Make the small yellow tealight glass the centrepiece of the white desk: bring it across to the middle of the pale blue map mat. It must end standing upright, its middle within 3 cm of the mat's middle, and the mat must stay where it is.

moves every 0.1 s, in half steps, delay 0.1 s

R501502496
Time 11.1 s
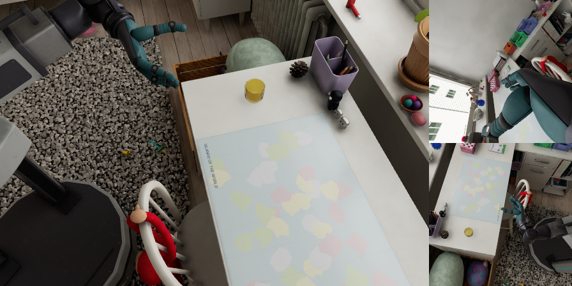C559 R476612377599502485485534407093t515490622i521603619m504605623r487605619l472601598e412610396

R506510502497496507500t500504500i500497501m500496500r500496500l500498501
R513526510494492519500t500505501i500498501m500499500r500495500l500497502
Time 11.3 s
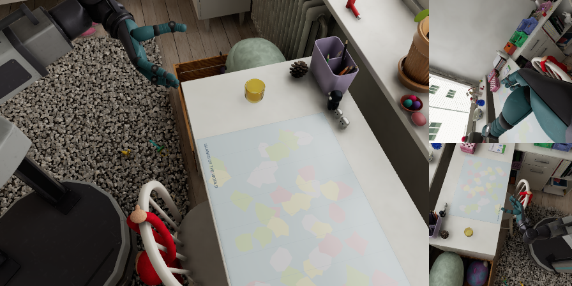C559 R477612377599502485485534407093t515490622i521603619m504605623r487605619l472601598e412610396

R518534514490490530500t500518502i500492502m500495501
R517536516489488534500t500501500i500498501m500498500r500499500l500499500
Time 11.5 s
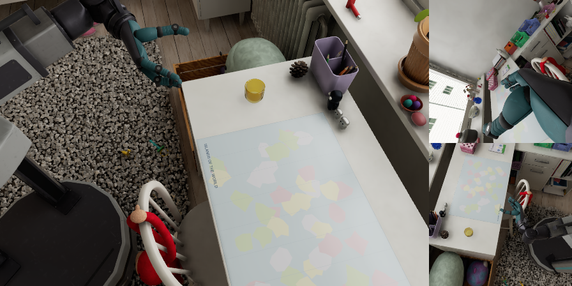C559 R478615379599510488486530406092t515495623i521601620m504603623r488601620l472599600e413610396

R517534516488488536500t500505500i500497501m500497500
R518532514488488536500t501516500i500491502m500494500
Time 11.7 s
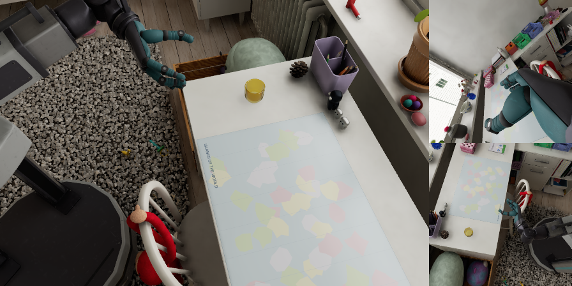C559 R480619381597522492487524404084t515500623i521598621m504601623r488601620l472599600e414610397

R518530514487486533500t500499499i500499500m500500499
R518530514487486533500t500490499i500504499m500501500
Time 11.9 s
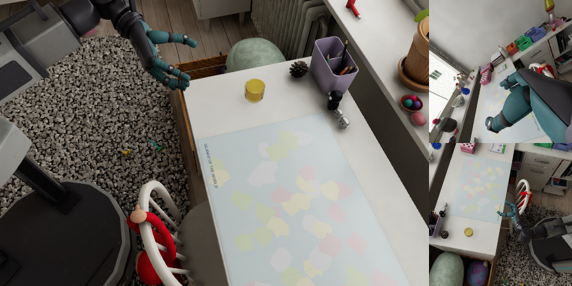C559 R482622383594534494488518402071t515509624i521593622m504597623r488601620l472599600e417610398

R519532516485486533500m500503500
R521534517483484532500t500493499
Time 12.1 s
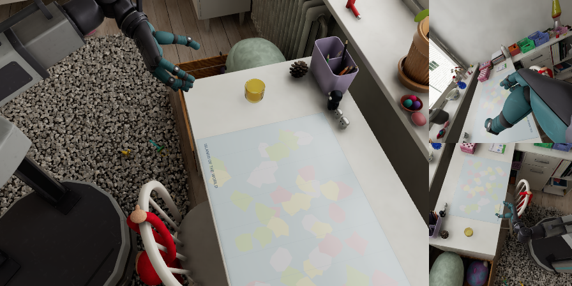C559 R483626385590544497491511401085t515499623i521598621m504599623r488601620l472599600e419609399

R524544520484480528500
R528556526489476522500
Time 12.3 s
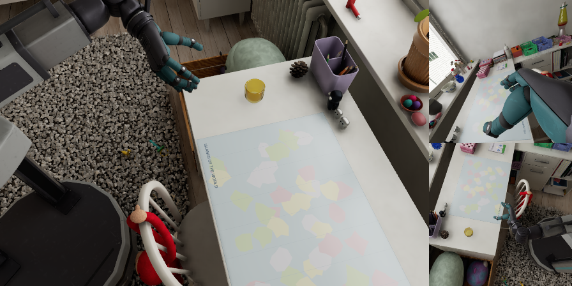C559 R485630387584554499496504400089t515495622i521599620m504600623r488601620l472599600e422610400

R534570533493470512500
R537580536499464504500
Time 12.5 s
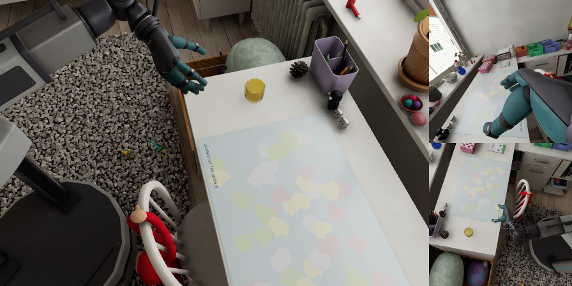C559 R489636391580559505505500400090t515495622i521599620m504600623r488601620l472599600e424612401

R541586538502460501500
R540586540502460501500l500499500
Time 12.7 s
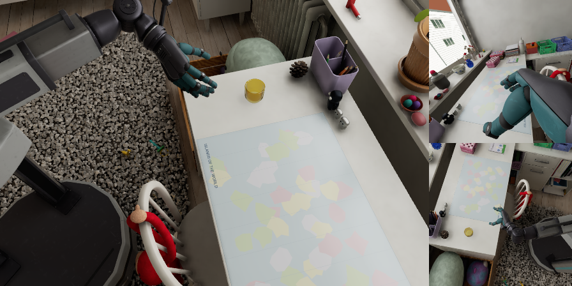C559 R493645395579560515519500402090t515495622i521599620m504600623r488601620l472599600e426619400

R542588540500460500500
R541592542500460500500
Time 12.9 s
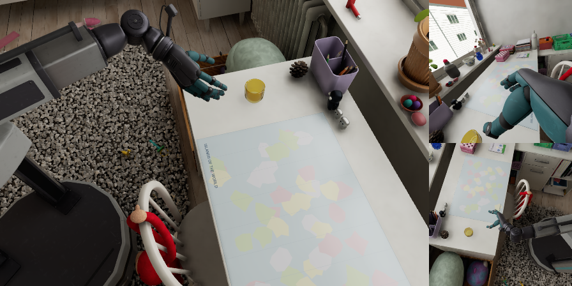C559 R497654400575560525532500405090t515495622i521599620m504600623r488601620l472598600e427626399

R542592540502464501500l500499501
R541590538502468501500
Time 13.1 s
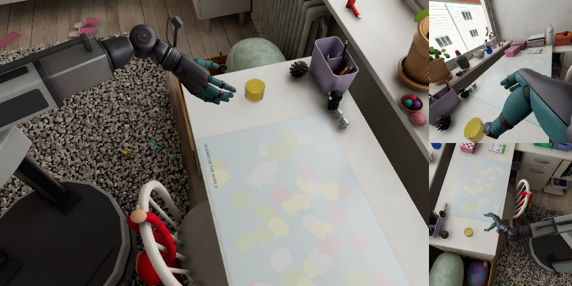C559 R501663405571561535545499411090t515495622i521599620m504600623r488601620l472598600e430634398

R537582532502474501500
R531570525502484501500l500501500
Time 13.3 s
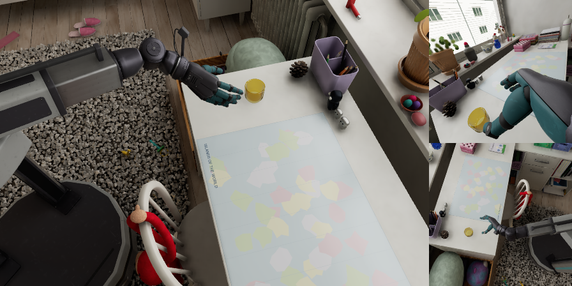C559 R506672410567561543554499416090t515495622i521599620m504600623r488601620l472597601e433641397

R521554517503492499500
R515540512
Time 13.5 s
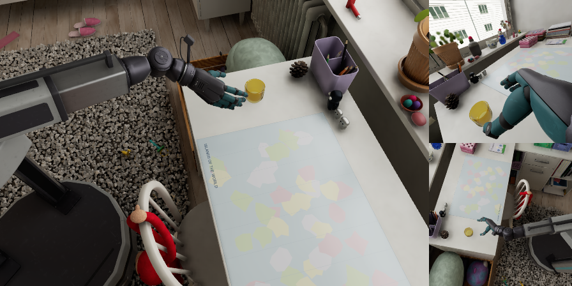C559 R509679413565560546558500419090t515495622i521599620m504600623r488601620l472598601e436648397

R509526506
hold
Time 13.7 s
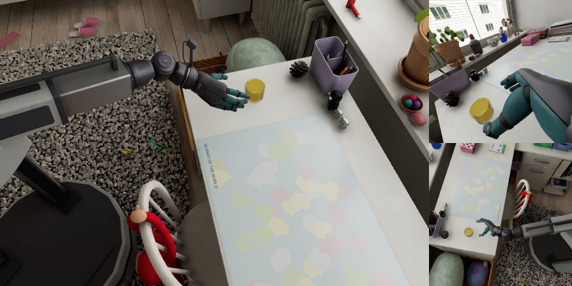C559 R510682414565560547559500419090t515495622i521599620m504600623r488601620l472598600e438652398

hold
hold
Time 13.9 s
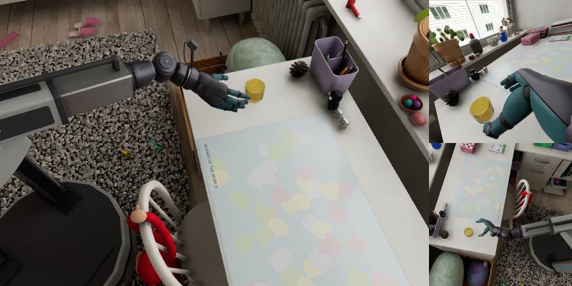C559 R510683414565560547559500419090t515495622i521599620m504600623r488601620l472598600e438653398

hold
R501502496
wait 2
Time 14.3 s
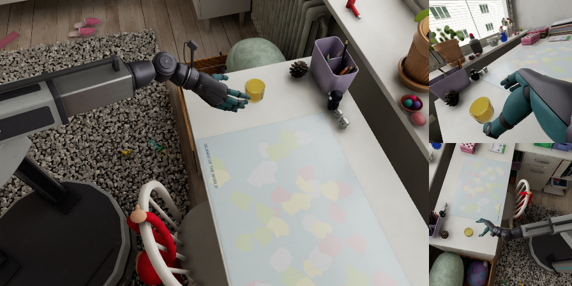C559 R510683414565560547559500419090t515495622i521599620m504600623r488601620l472598600e438653398

R503506499
R517518507
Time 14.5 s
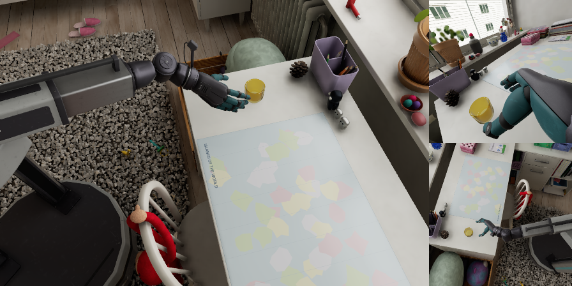C559 R510683414565560547559500419090t515495622i521599620m504600623r488601620l472598600e438653398

R532532517
R544542526499500502500
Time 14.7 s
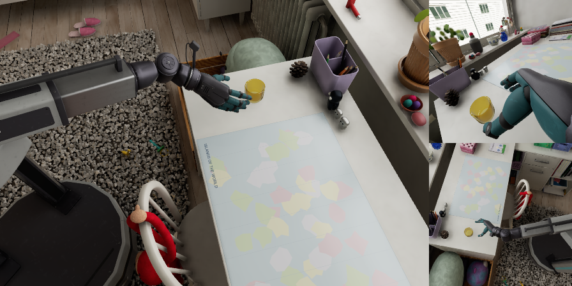C559 R512685415565560547559500419090t515495622i521599620m504600623r488601620l472598600e440654399

R548546532
R545544528
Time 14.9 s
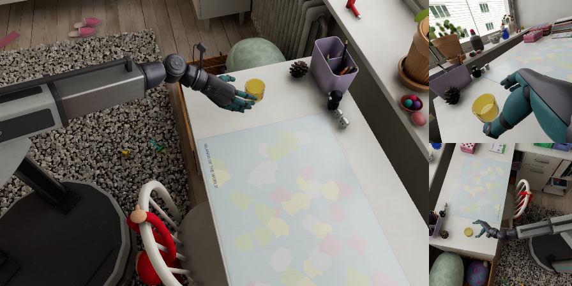C559 R517690418564560547559500419090t515495622i521599620m504600623r488601620l472598600e444657402

R540540524t500501500i500498501m500499500r500499500l500499501
R531534519t500505500i500495501m500496500r500496500l500496502
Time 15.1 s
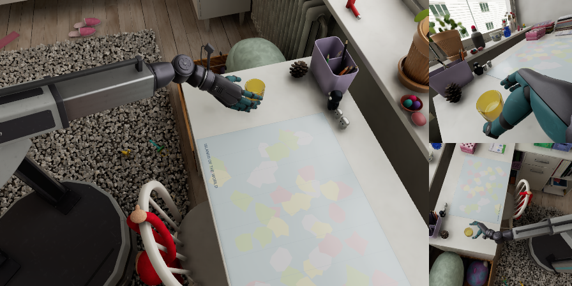C559 R522694422564560547559500419090t515495622i521599620m504600623r488601620l472598600e449661405

R524526516r500496500
R515518510t500505500m500496500r500496500
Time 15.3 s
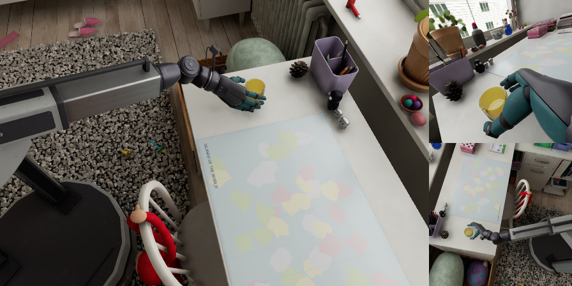C559 R525697424564560547559500419084t515498622i521596621m504598623r488598620l472595602e453665408

R510512506i500498501m500496500r500497500
R506508500
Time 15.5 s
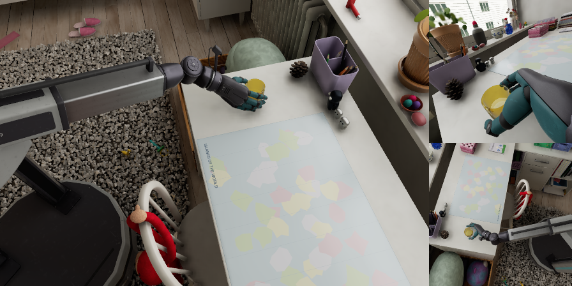C559 R526699425564560547559500419080t515500622i521594621m504596623r488596620l472594602e455666409

hold
Rt500501500i500501500l500499501
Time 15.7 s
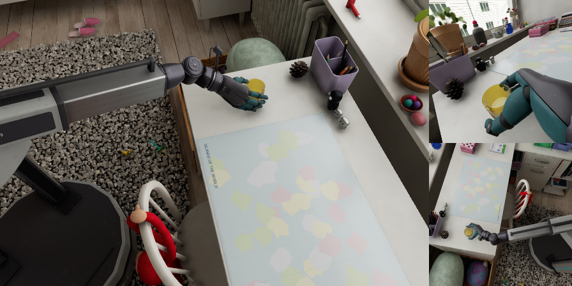C559 R527699425564560547559500419077t515501622i521593622m504594623r488595620l472594602e456667410

Rt500504500i500498500m500496500r500496500l500496502
Rt500507500i500495501m500492500r500493500l500493503
Rt500510500i500491501m500490500r500490500l501491503
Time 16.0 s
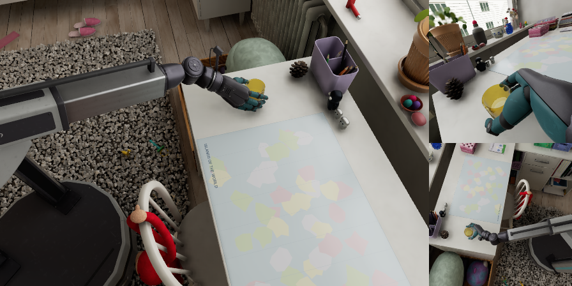C559 R527699425564560547559500419075t515502622i521593622m504593623r488594620l472592603e456667410

Rt500510500i500490501m500489500r500489500l501491503
Rt500508500i500496500m500489500r500489500l500490502
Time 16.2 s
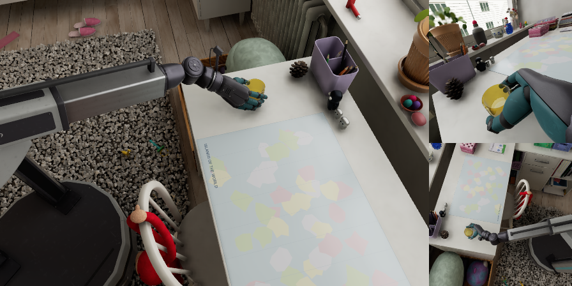C559 R527699425564560547559500419064t515508622i521588623m504586623r488588620l472587605e456667410

Rt500501500m500501500r500497500l500498500
Rt500510499i500496500m500500499
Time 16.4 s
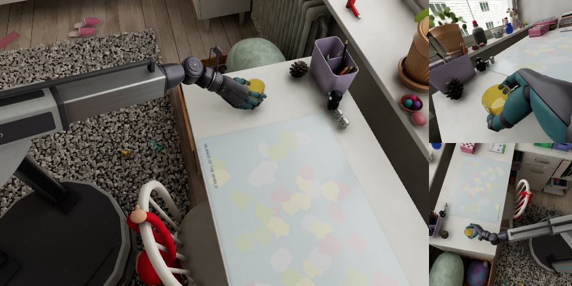C559 R527699425564560547559500419059t515509622i521585623m504582623r488580620l472581607e456667409

Rt501520497i500491500m500498498
Rt501520497i500490501m500495499r500497499l500501500
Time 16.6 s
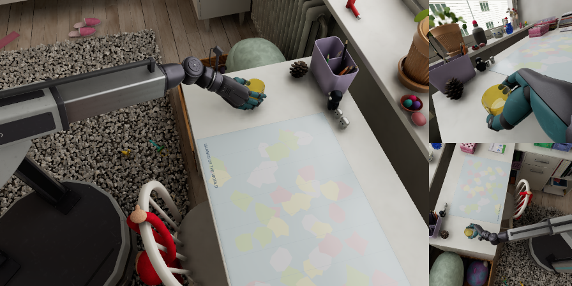C559 R527699425564560547559500419059t515510622i521584623m504583623r488581620l472581606e456667410

R501500498t501524496i500485500m500489499r500496499l500499501
R501490498t501523495i499484499l500496501
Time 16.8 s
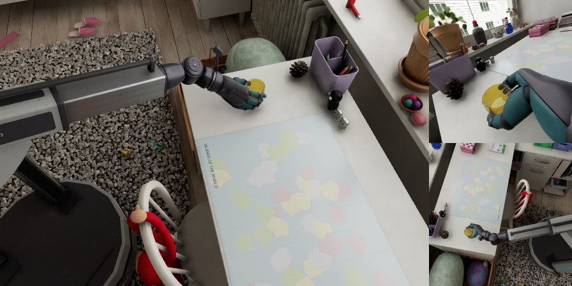C559 R527699425564560547559500419057t516511622i521584623m504583622r488581620l472582606e456667410

R501478498t501524495r500497500l500495501
R501466492i500488499m500492499r500497500
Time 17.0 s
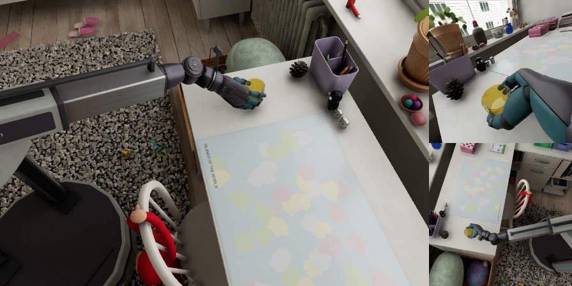C559 R527698425564560547559500419056t515510623i521582623m504581623r487579619l472580607e456667410

R503460486
R503464482
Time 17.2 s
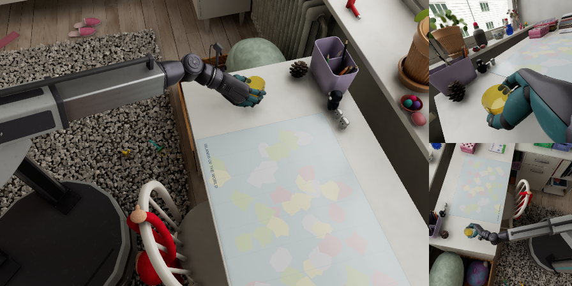C559 R527695425564560547559500419055t515511623i521581623m504581623r487579619l472577607e455663409

R505472483
R503484486
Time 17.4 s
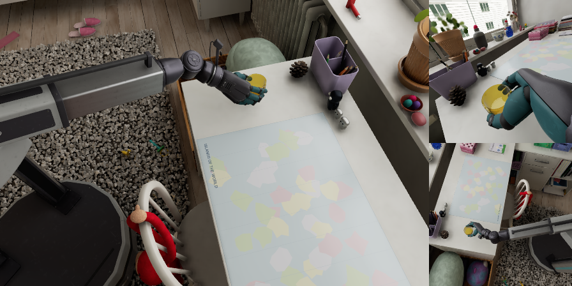C559 R527691423564561547559500419055t516511623i521582623m504581623r487579619l473577607e456660408

hold
hold
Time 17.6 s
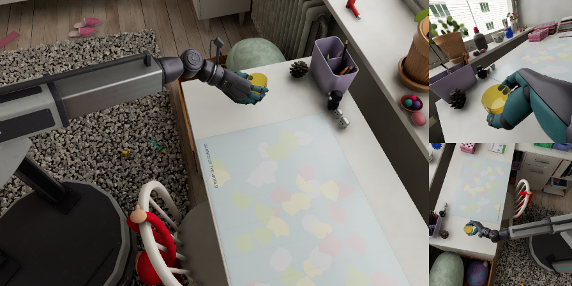C559 R527689422564561547559500419055t516511623i521582623m504581623r487579619l473577607e456658407

hold
R506498474500502500500
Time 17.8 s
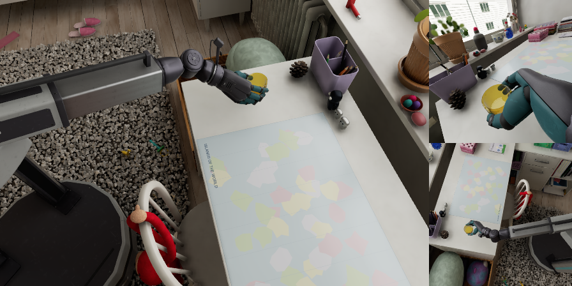C559 R527689422564560547559500419055t516511623i521582623m504581623r487579619l473577607e456658406

R510496448500506500500
R516494422502510501500t500524495m501491499
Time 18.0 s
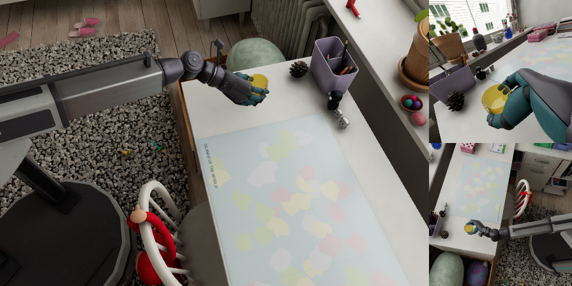C559 R528688419565561546558500419055t516511623i521582623m504581623r487579619l473577607e456658405

R517492408502512501500
R520492396500516500500
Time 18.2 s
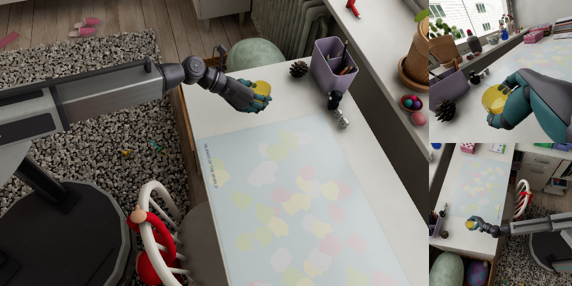C559 R530688410567560544555501416055t515511623i521582623m504581623r487579619l473577607e457657400

R521492392498518499500
R522492390500518500500
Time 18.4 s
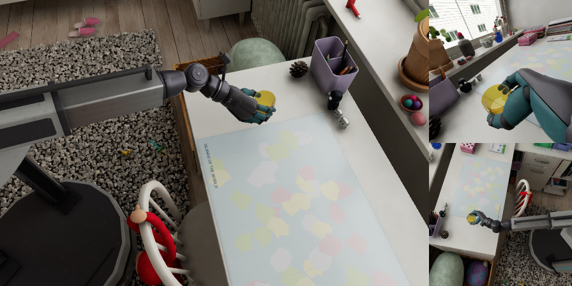C559 R532687399569560540550500413055t515511623i521582623m504581623r487579619l473577607e459656393

R522494390500520500500
R522496390500520500500
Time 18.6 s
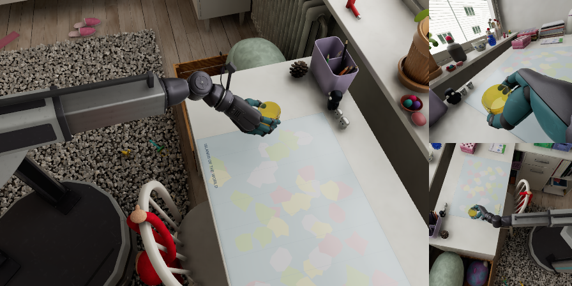C559 R534686388571560536544501410055t515511623i521582623m504581623r487579619l473577607e461655386

R522496390500520500500
R522498390500520500500
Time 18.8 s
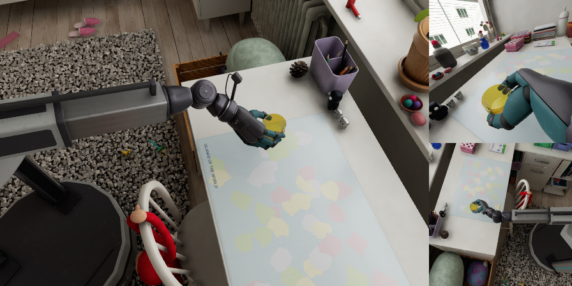C559 R536685376574561531538501408055t515511623i521582623m504581623r487579619l473577607e463655379

R522500390500520500500
R522502390500520500500
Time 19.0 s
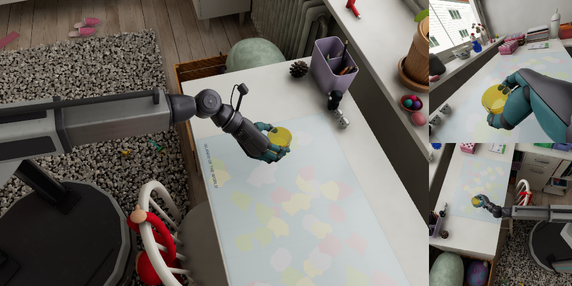C559 R539685365575561525531501405055t515511623i521582623m504581623r487579619l473577607e466654372

R522506390500518500500
R521510392498516499500
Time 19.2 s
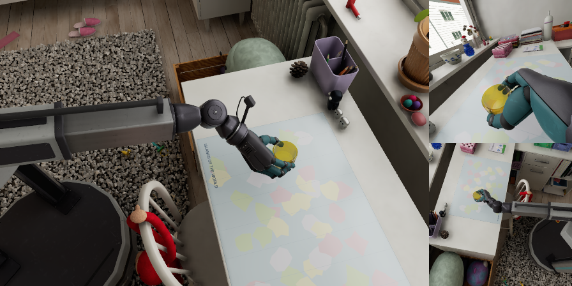C559 R541685353577561520525501403055t515511623i521582623m504581623r487579619l473577607e469654365

R519516398498514499500
R516522410500512500500
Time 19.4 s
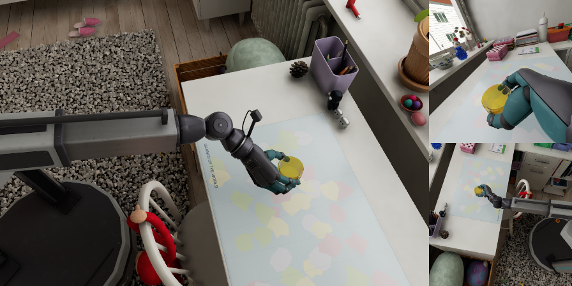C559 R543686342578561516520500402055t515511623i521582623m504581623r487579619l473577607e472655358

R516528422
R512536438
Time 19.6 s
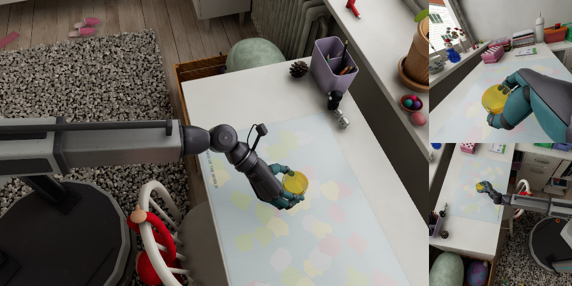C559 R545688333578561513516500401055t515511623i521582623m504581623r487579619l473577607e474657351

R508540454
R504538474
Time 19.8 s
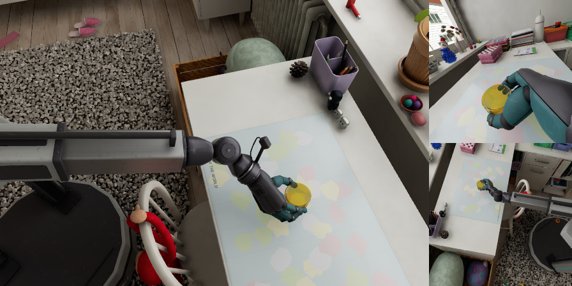C559 R546692327578561513516500401055t515511623i521582623m504581623r487579619l473577607e476660346

R501534486
R500526494
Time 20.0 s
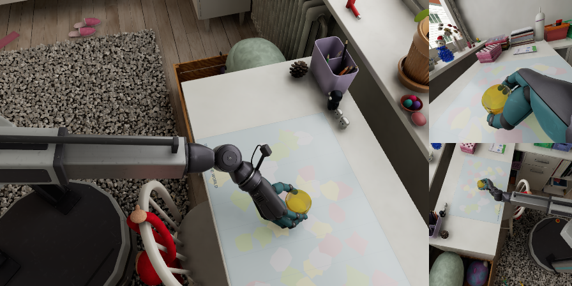C559 R547696325579561513516500401055t515511623i521582623m504581623r487579619l473577607e476664343

R500518496
hold
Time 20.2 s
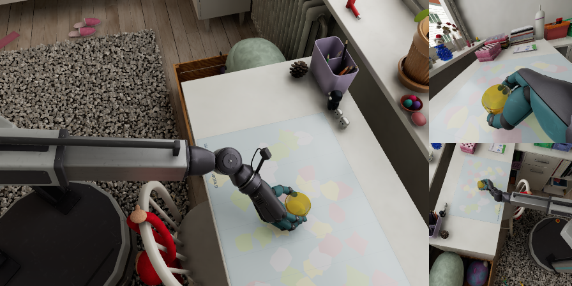C559 R547698324579561513516500401055t515511623i521582623m504581623r487579619l473577607e476666343

hold
Rt498524494i499488499r501497500
hold
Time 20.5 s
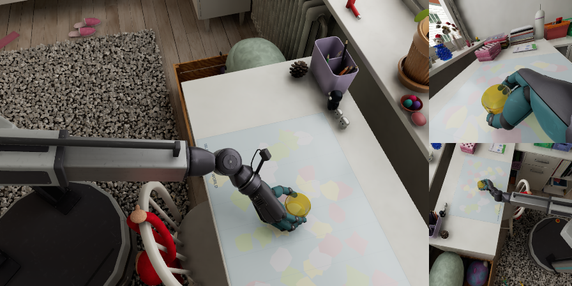C559 R547699324579561513516500401055t516511623i521582623m504581623r488579619l473577607e477667343

R500504500t498518497i499491500m500493499r500498500
Rt499506499i500497500m500498499r500499500
Rt500499500i501500500m500500499r499500500
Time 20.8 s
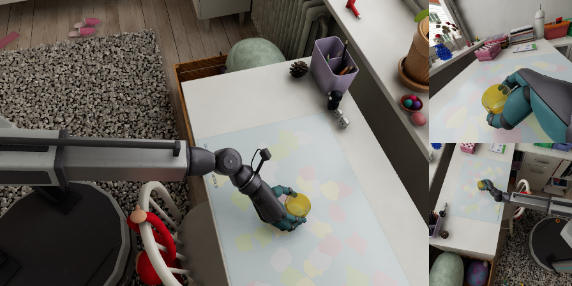C559 R547699324578561513516500401056t516511623i521583623m504582623r488580619l473577607e477667343

Rt500499500m501500500r500501500l500501500
Rt500499500i500500501m500500501l500502500
Rt499499499m500501500r500501500
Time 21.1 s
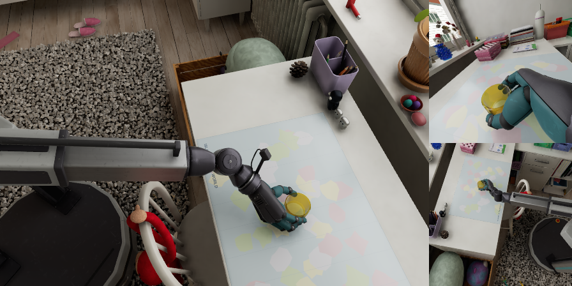C559 R547699325578561513516500401059t517509623i522584623m505583623r487580619l472577607e477667343

Rt499497500i500502500m500503500r500503500l500503499
Rt499494499i499505499m500506499r500508500l500507498
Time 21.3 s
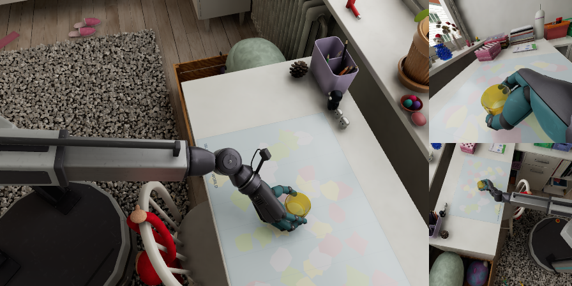C559 R547699325578561513516500401061t517508623i522586623m504583623r487581619l472579607e476667343

Rt498492499i499508499m500509500r500511500l500508498
Rt499495499i499508498r500510500l500508498
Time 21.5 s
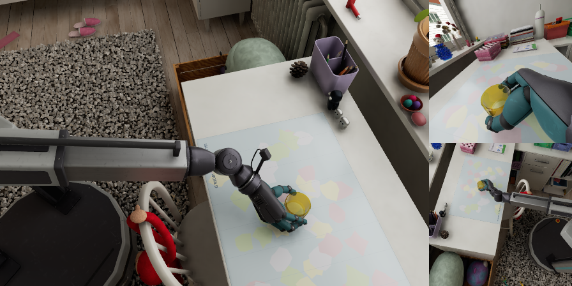C559 R547699325578561513516500401069t516504622i521589623m504588623r487586620l472583606e477667343

Ri500503499l500508497
Rt500501500r500502500l500507497
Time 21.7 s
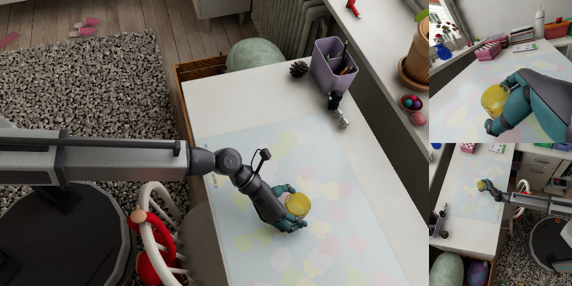C559 R547699325578561513516500401077t515501622i521594622m504592623r487593620l472588605e477667343

R497500497t500498501i500502500m500504500r500503500l499506497
R489488496t500494500i500505499m500507500r500506500l499506497
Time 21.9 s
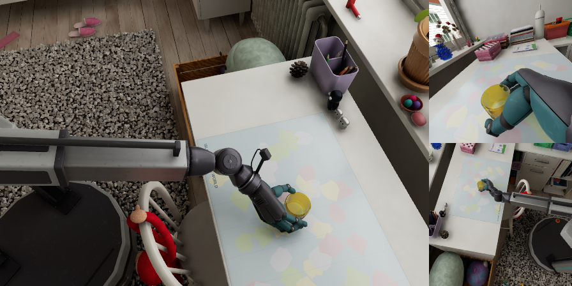C559 R547699325578561513516500401077t515501622i521594622m504593623r487594620l472593603e477667343

R477474493t500491500i500508498m500510500r500510500l499507497
R464456492t500492500i500507498m500509500r500507500l500506497
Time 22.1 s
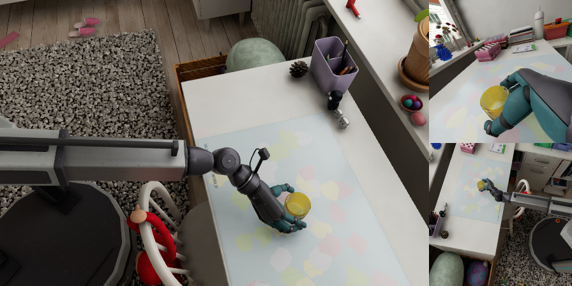C559 R545697324578561513516500401086t515497622i521597621m504598623r487598620l472597601e476666343

R456444491
R452434490499500502500r500502500
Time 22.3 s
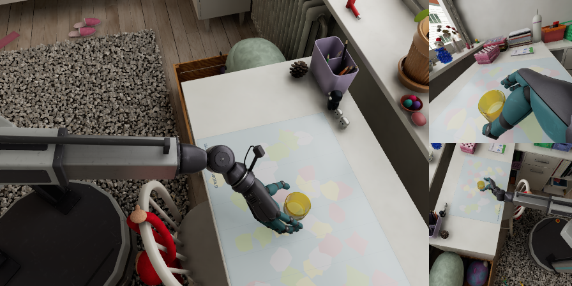C559 R541692324579561513516500401093t515491622i521602619m504604623r487603620l472600599e472662342

R452430490500500506500r500502500
R458436492500500506500
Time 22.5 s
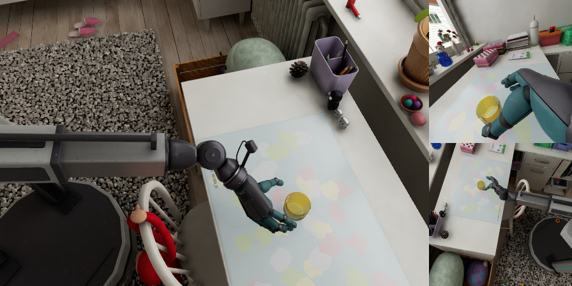C559 R536685323578561513516500401093t515490622i521603619m504605623r487605620l472601599e467656341

R464442492500500504500
R472454493499500504500
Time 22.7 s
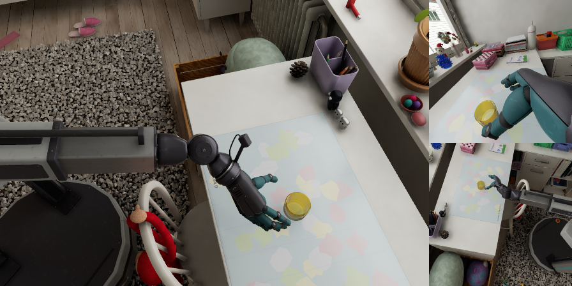C559 R531678322576563513516500401093t515490622i521603619m504605623r487606620l472601599e463648341

R479464494
R489480496
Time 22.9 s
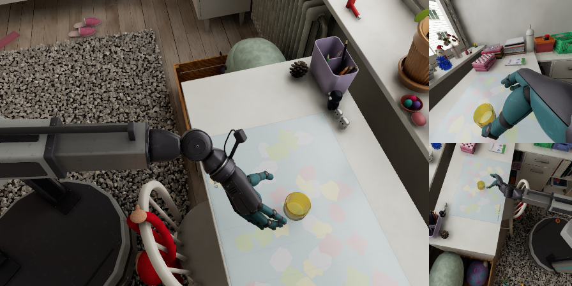C559 R529673322576564512516500401093t515490622i521603619m504605623r487606620l472601599e460643340

hold
hold
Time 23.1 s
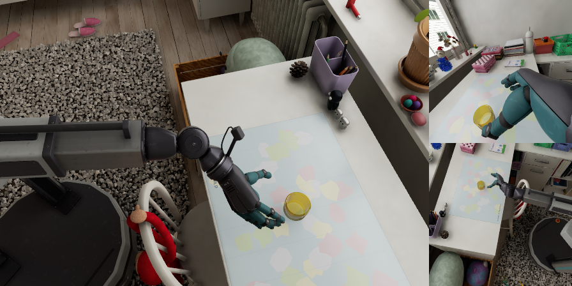C559 R528671321576564512516500401093t515490622i521603619m504605623r487606620l472601599e458641340

hold
hold
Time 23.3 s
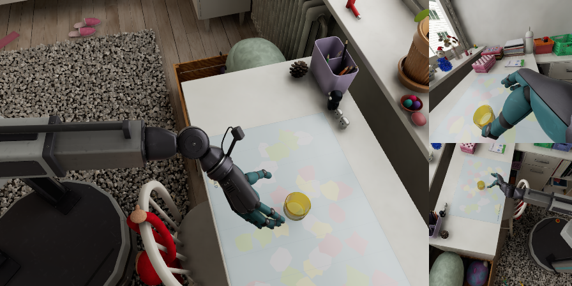C559 R528671321576564512516500401093t515490622i521603619m504605623r487606620l472601599e458641340

hold
hold
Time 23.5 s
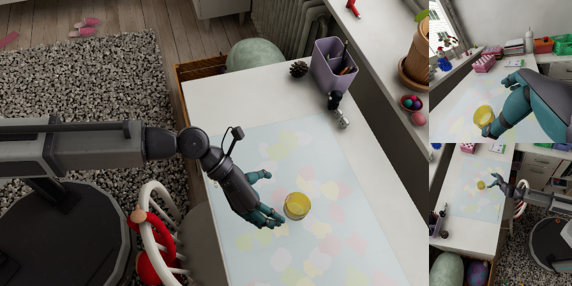C559 R528671321576564512516500401093t515490622i521603619m504605623r487606620l472601599e458641340

hold
hold
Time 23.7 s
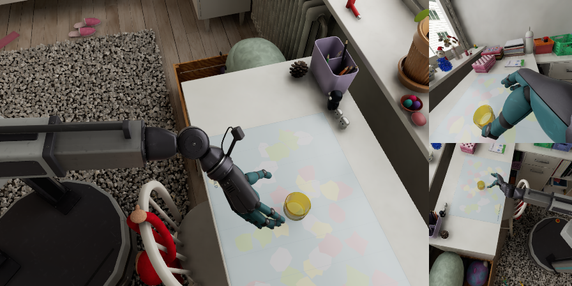C559 R528671321576564512516500401093t515490622i521603619m504605623r487606620l472601599e458641340

hold
hold
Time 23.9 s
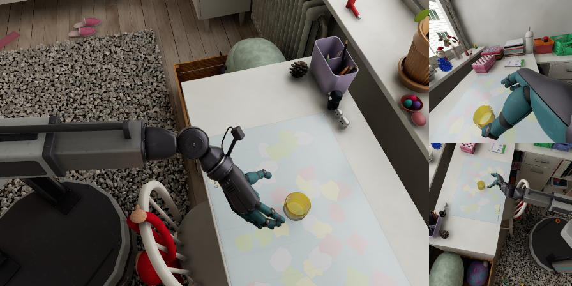C559 R528671321576564512516500401093t515490622i521603619m504605623r487606620l472601599e458641340

done
